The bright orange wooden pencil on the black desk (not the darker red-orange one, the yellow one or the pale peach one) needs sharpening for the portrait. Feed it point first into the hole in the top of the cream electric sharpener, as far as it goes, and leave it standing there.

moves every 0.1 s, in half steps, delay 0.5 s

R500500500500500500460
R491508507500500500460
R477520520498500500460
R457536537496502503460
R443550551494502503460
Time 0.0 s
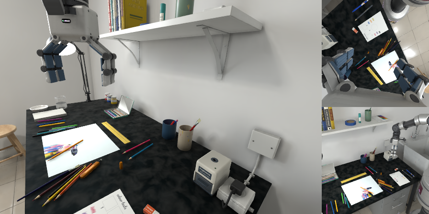C519 R456514339500600500400500507120e422415273

R431562563494504503460
R422570569494504501460
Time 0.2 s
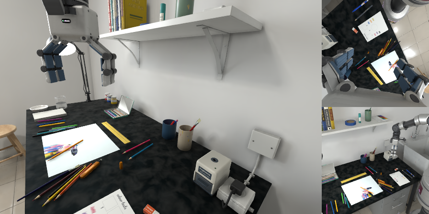C519 R456514339500600500400500507118e422415273

R416574574496506501469
R415574576498506498500
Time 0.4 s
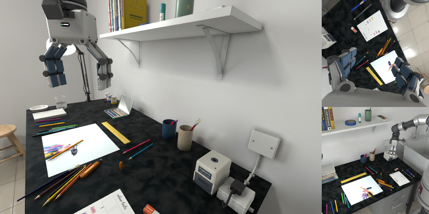C519 R453516341500600499400500507104e421416274

R415576576500506498500
R415578576502508500500
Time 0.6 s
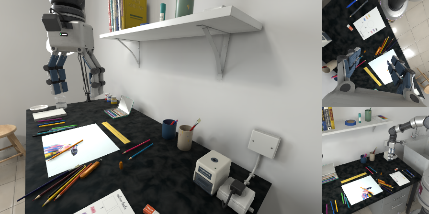C519 R448521346499600497400499508086e421418279

R418584573502510500500
R422588571502512500500
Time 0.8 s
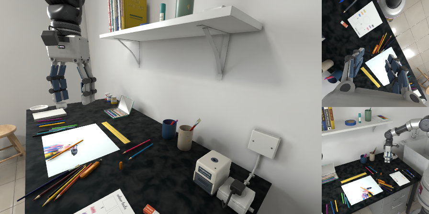C519 R440528353499600495401499510067e420422286

R426594568502512500500
R427598566504514499500
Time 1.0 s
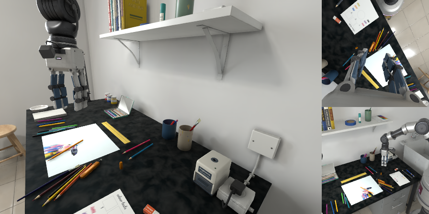C519 R432535360499600494401500512050e417428293

R431602563506514499500
R436606558506516499500
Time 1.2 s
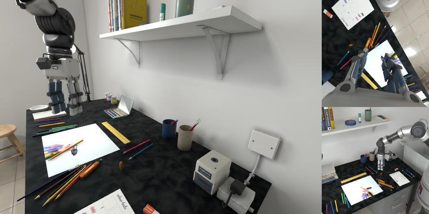C519 R424543367499600494401500515050e414434300

R445602551506516499500
R452594544506516499500
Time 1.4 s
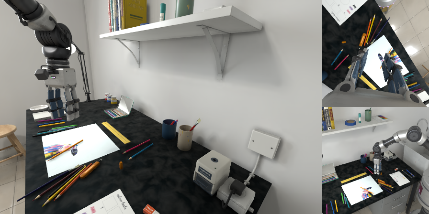C519 R417551374500600494402501518050e410441307

R463576536506512501500
R474556526506510501500
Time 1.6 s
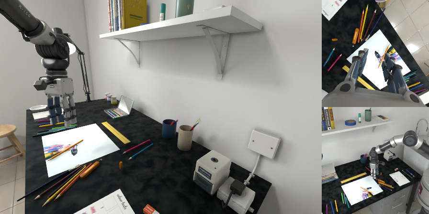C519 R410560380500600495403501523050e407450313

R484536517
R493516509504504499500
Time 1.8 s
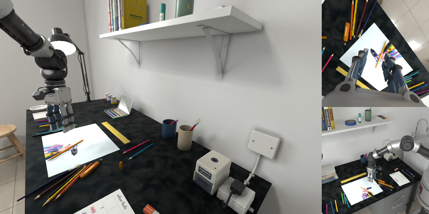C519 R404570385500600496404501528050e404460317

hold
hold
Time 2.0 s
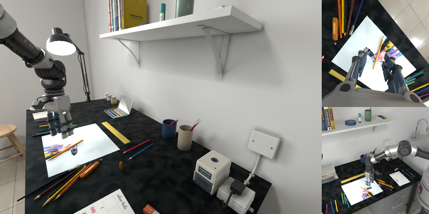C519 R400579389501600497405501532050e401469321

hold
R502514502500500500467
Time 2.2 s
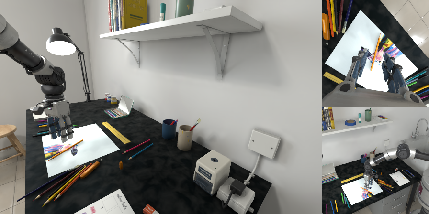C519 R397584391500600499406500535050e400476322

R505530503
R507546505
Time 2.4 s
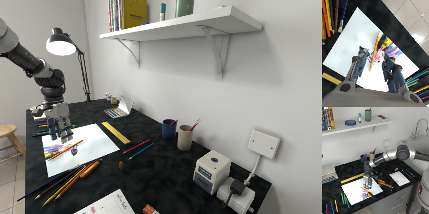C519 R397585392500600500407500536050e399478322

R507552507
R505550503
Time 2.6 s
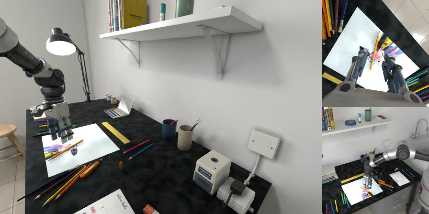C519 R397585392500600500407500536050e399477322

R502544502
R500532502
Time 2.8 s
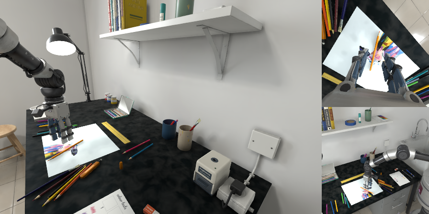C519 R397586392500600500407500536048e399478322

R500524502
R500518500
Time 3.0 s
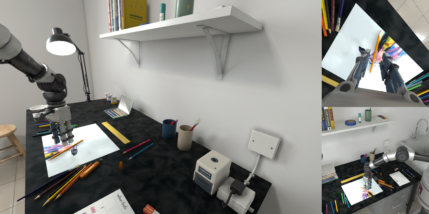C519 R398591393500600500407500536033e399482323

R500512500500500500495
R500508500
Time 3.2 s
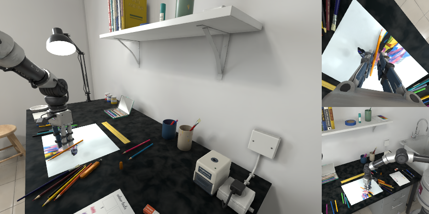C519 R398596393500600500407500536017e400487323

R500506498500500500493
hold
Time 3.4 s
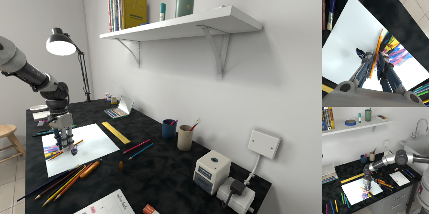C519 R398598393500600500407500536017e400490324

hold
hold
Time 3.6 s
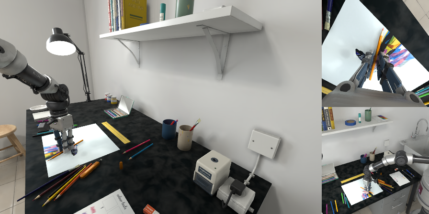C519 R398600393500600500407500536017e400492324

R500504500500500500495
R500504500500500500495
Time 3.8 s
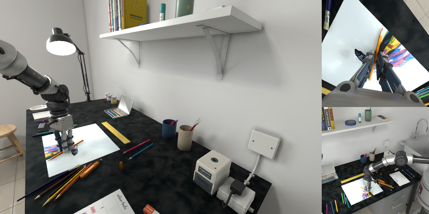C519 R398600393500600500407500536010e400493324

hold
hold
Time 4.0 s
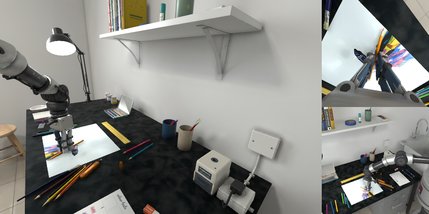C519 R398600393500600500407500536010e400492324

hold
hold
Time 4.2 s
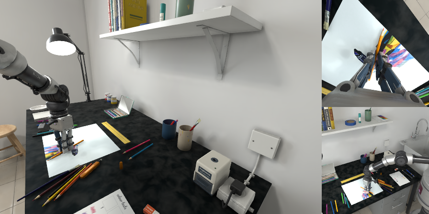C519 R398600393500600500407500536009e400492324

hold
hold
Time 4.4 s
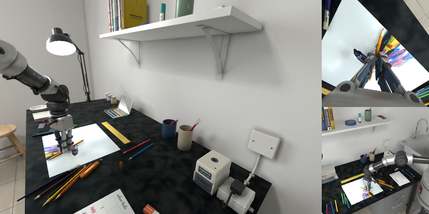C519 R398600393500600500407500536008e400493324

R500488498
R502470498
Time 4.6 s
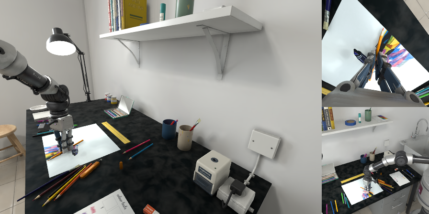C519 R398600393500600500407500536007e400493324

R508444499502500500500
R519424495504500499500
R545406489506504501500
R568398481508508501500
R591402476512514500500
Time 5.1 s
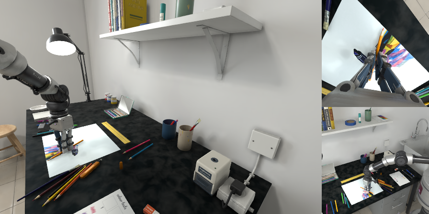C519 R398600393500600500407500536007e400492324

R601412472512516498500
R612422468514518498500
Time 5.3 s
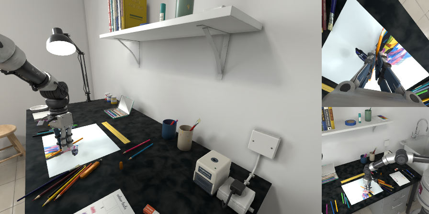C519 R398596393500600500407500536007e400487324

R614432468514518498500
R620440467514518496500
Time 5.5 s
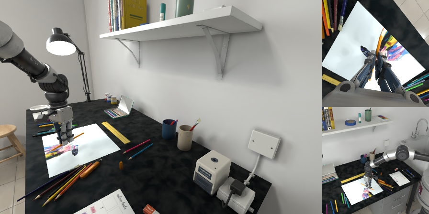C519 R402587392500600503407499537007e402477322

R622446467514520496500
R626454466515520494500
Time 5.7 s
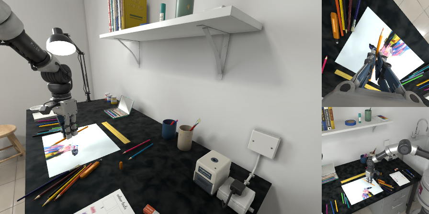C519 R410578390500600506409497540007e406466319

R630462466517522493500
R630472464515522492500
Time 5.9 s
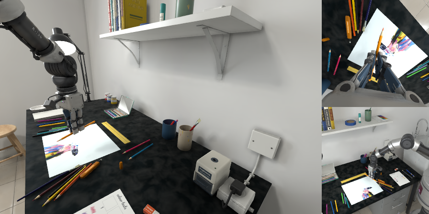C519 R420570387501599511411496545007e411457315

R632478465515522492500
R634484465515522492500
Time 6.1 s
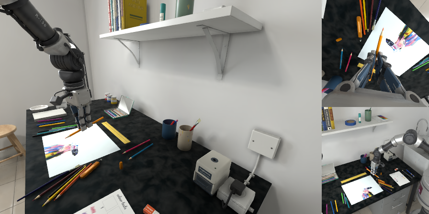C519 R431564384503599516414494550007e417450311

R636488463517522489500
R636490463517522489500
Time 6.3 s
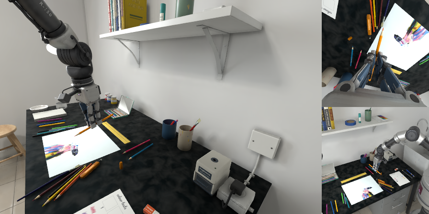C519 R443560381505598521417493556007e422445307

R634490463516520487500
R636490465516520485500
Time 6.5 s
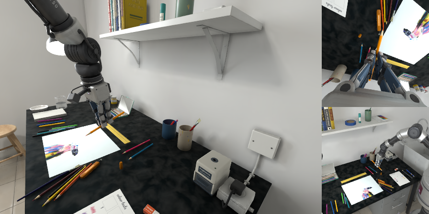C519 R455557378509596525421491561007e427441303

R636490463516520485500
R634490463516520483500
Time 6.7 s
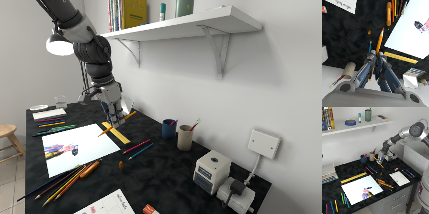C519 R468555374513595529426490566007e432440299

R634490463516520483500
R634490463515518481500
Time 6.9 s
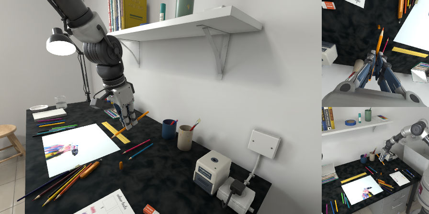C519 R480554371519592533430489571007e438440296

R634490463517518481500
R622490467515514481500
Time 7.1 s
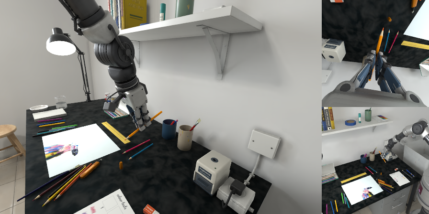C519 R493553367525590537434488574007e443440294

R605490470514512484500
R579492478510508486500
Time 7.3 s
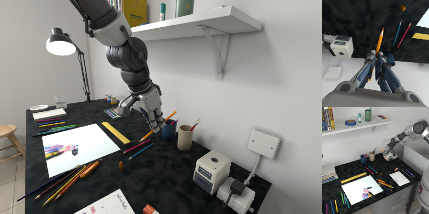C519 R506552364531586539439487578007e447441291

R560494483506506489500
R535498489503504493500
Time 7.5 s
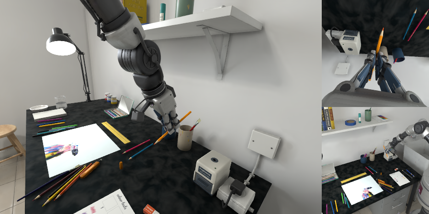C519 R518551360538582542443486581007e452443289

hold
hold
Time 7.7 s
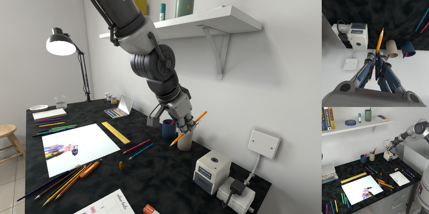C519 R530550357546578544446485583007e456446287

hold
hold
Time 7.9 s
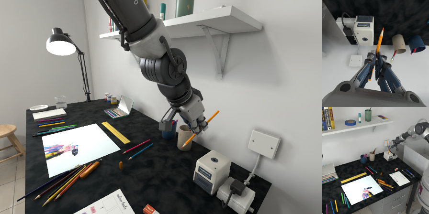C519 R538549355551574544448485584007e459448285

R506502499505498491500
R510502500509498482500
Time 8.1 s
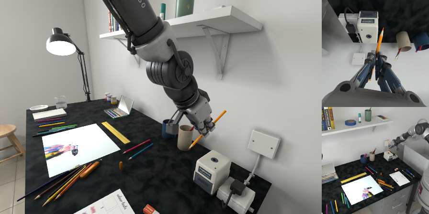C519 R542549354553572545449485585007e461449285

R516506498514496472500
R522506499519496465500
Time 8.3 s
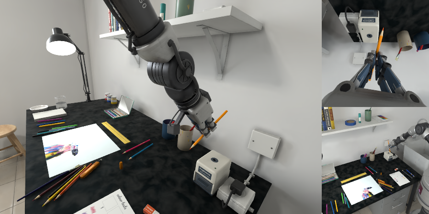C519 R542549353553572545449485585007e461449285

R524510498522494456500
R526510500523494450500
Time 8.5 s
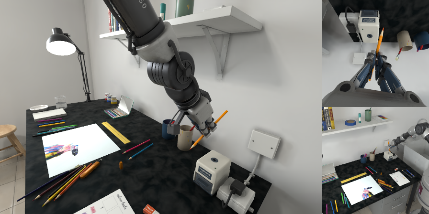C519 R543549353553572545449485585007e461449285

R524514498524496446500
R522514499526498445500
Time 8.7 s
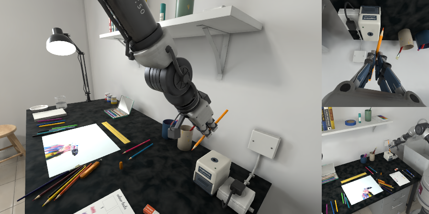C519 R544549353558566548447485584007e461449285

R516514498525498450500
R512514498521500454500
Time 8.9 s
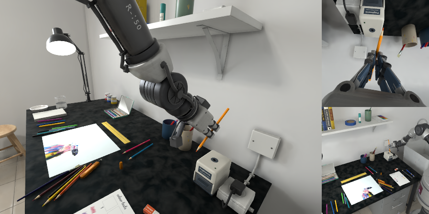C519 R546550353564556553444487582007e462451285

R508516499515500465500
R506522499510500476500
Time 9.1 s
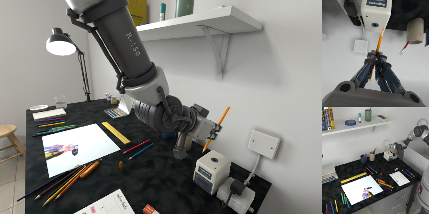C519 R548551353571541557441491580007e465456286

R504522501506500487500
R502522500
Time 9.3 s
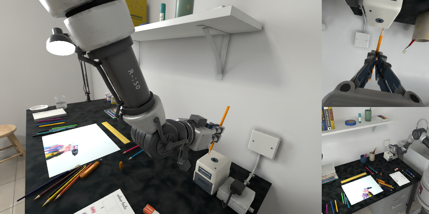C519 R550552353576523561439494579007e468465287

R500514500
hold
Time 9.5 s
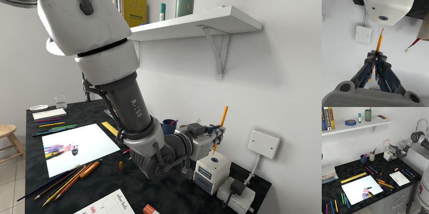C519 R551553353578508562438498579007e470474289

hold
hold
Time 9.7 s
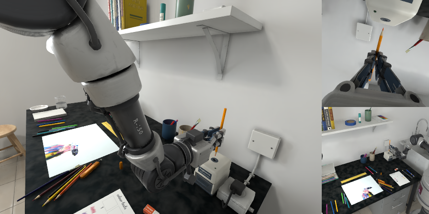C519 R552555353579501562438500579007e471481289

R500502500
R500508502
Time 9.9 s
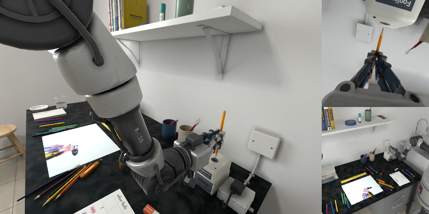C519 R552557353579499562438500579007e471485289

R500512502
R498514502
R498514500
R500514500
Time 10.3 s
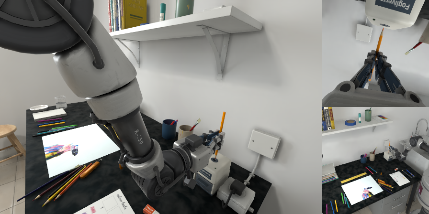C519 R552558352579499562438500579007e471485289

R500514500
R500512500
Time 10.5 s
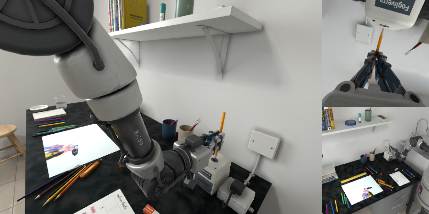C519 R552559353579499562438500579007e471486289

R500512498
R500512500
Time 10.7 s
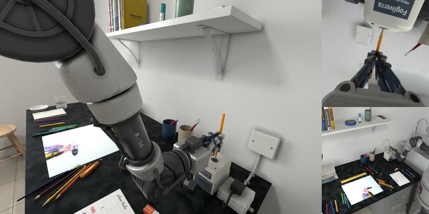C519 R552560353579500562438500579007e471487290

R500514500
R500514500
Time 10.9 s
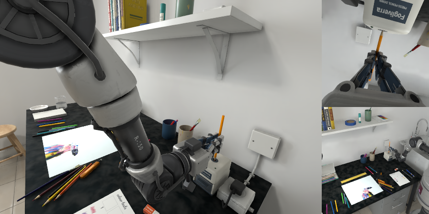C519 R552561353579499562438500579007e471488290

R500514500
R500512500
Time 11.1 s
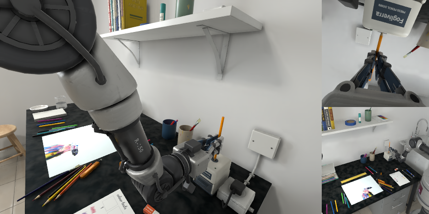C519 R552562353579499562438500579007e472489290

R500512500
R500512500
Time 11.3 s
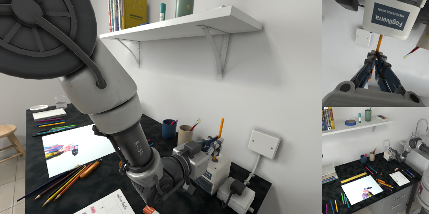C519 R552564353579499562438500579007e472491290

R500514500
R500514500
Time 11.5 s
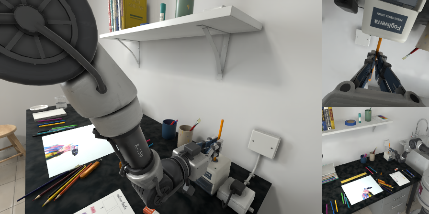C519 R552565353579499562438500579007e472492290

R500514500
R500512500
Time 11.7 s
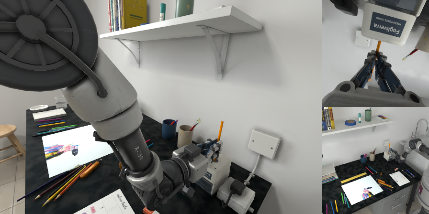C519 R552566353579500562438500579007e472493290

R500514500
R500518500
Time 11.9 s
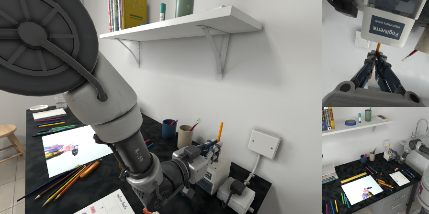C519 R552567353579499562438500579007e472494290

R502502502
R500502500
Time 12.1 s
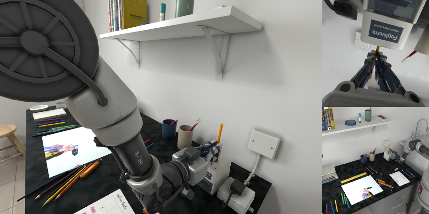C519 R552569353579499562438500579007e472496290

hold
hold
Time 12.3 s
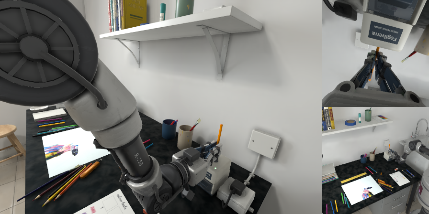C519 R552569353579499562438500579007e472497290

hold
R500502500
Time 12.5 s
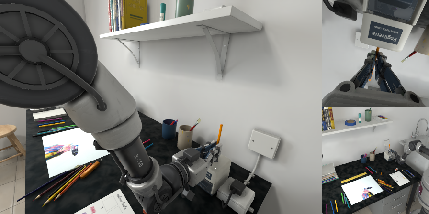C519 R552569353579498562438500579007e472497290

hold
R500504500
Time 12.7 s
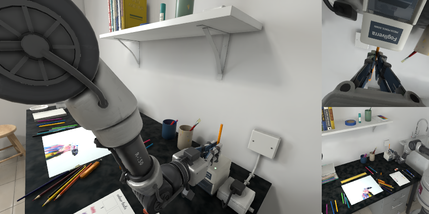C519 R552569353579499562438500579007e472496290

R500508500
hold
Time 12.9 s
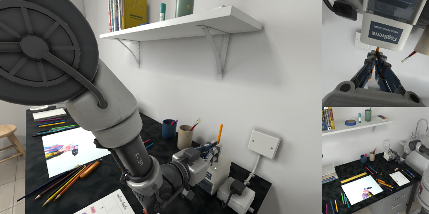C519 R552569353579499562438500579007e472496290

hold
hold
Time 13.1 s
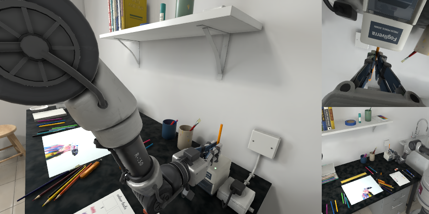C519 R552569353579499562438500579007e472496290

R500504500498500502522
R500502498500500502540
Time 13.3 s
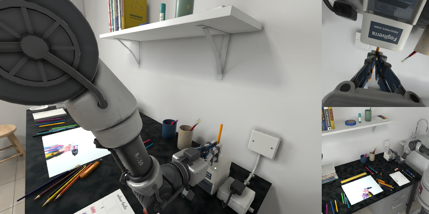C519 R552569353579499562438500579007e472496290

R493498493500500500540
R484494486500500500540
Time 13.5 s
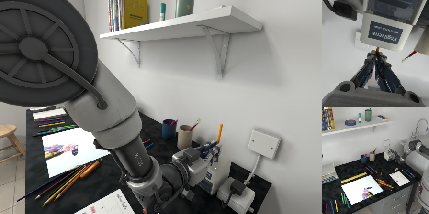C519 R552569353579499562438500579007e472497290

R468494475498500502537
R456492466497500505500
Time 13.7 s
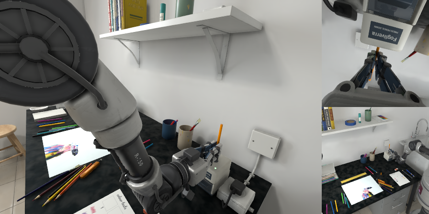C519 R552569353579499562438500579007e472497290

R442484454490500514500
R433474448483500521500
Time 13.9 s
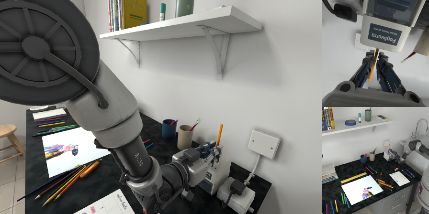C519 R552569353579500562438500579018e472496290

R433466446478500528500
R438464451478500528500
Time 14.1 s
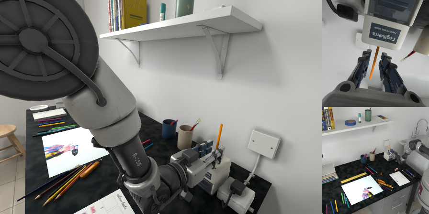C519 R550569351579500562438500579036e472495290

R449468461481500523500
R461476470486500516500
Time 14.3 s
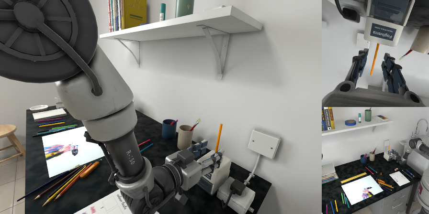C519 R545568348579502562438500579053e472491290

R477488481491500509500
hold
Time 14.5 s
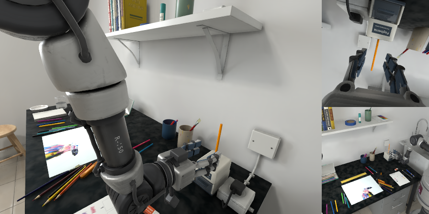C519 R539565342578512561438500579059e471482289

hold
R500500500
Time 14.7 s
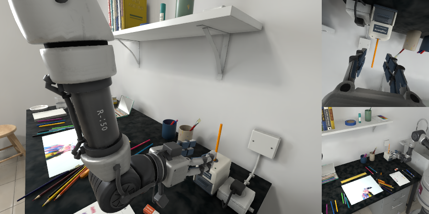C519 R533562338577523560438500579059e469470288

hold
hold
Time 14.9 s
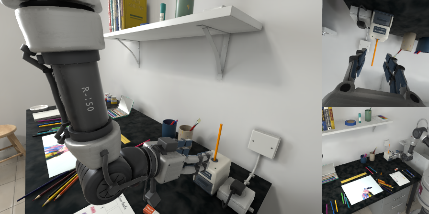C519 R530560335575529559438500579059e467462286

hold
hold
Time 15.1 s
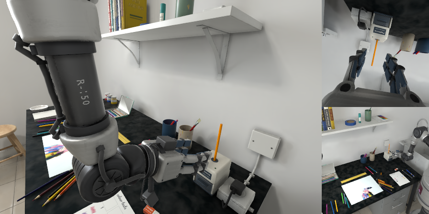C519 R529560335575531559438500579059e467460286

hold
hold
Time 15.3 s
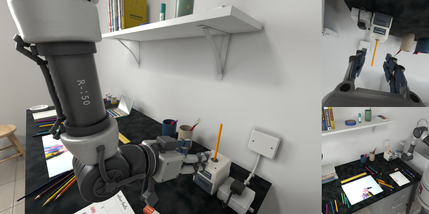C519 R529560335575531559438500579059e467460286

hold
hold
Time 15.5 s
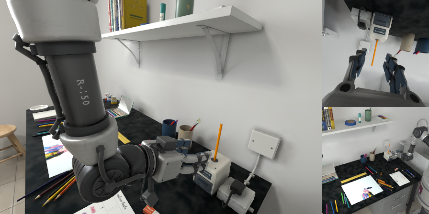C519 R529560335575531559438500579059e467460286

hold
hold
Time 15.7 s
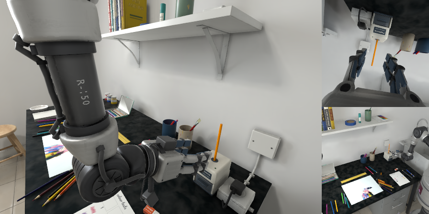C519 R529560335575531559438500579059e467460286

hold
hold
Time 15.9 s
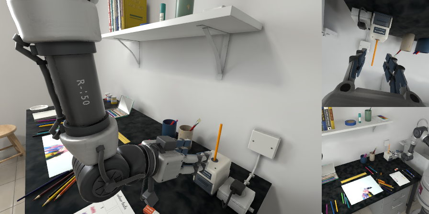C519 R529560335575531559438500579059e467460286

hold
hold
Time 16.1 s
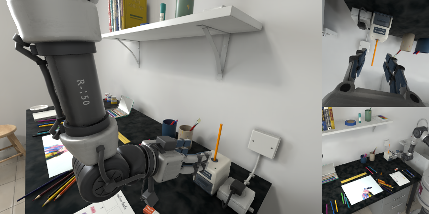C519 R529560335575531559438500579059e467460286

done
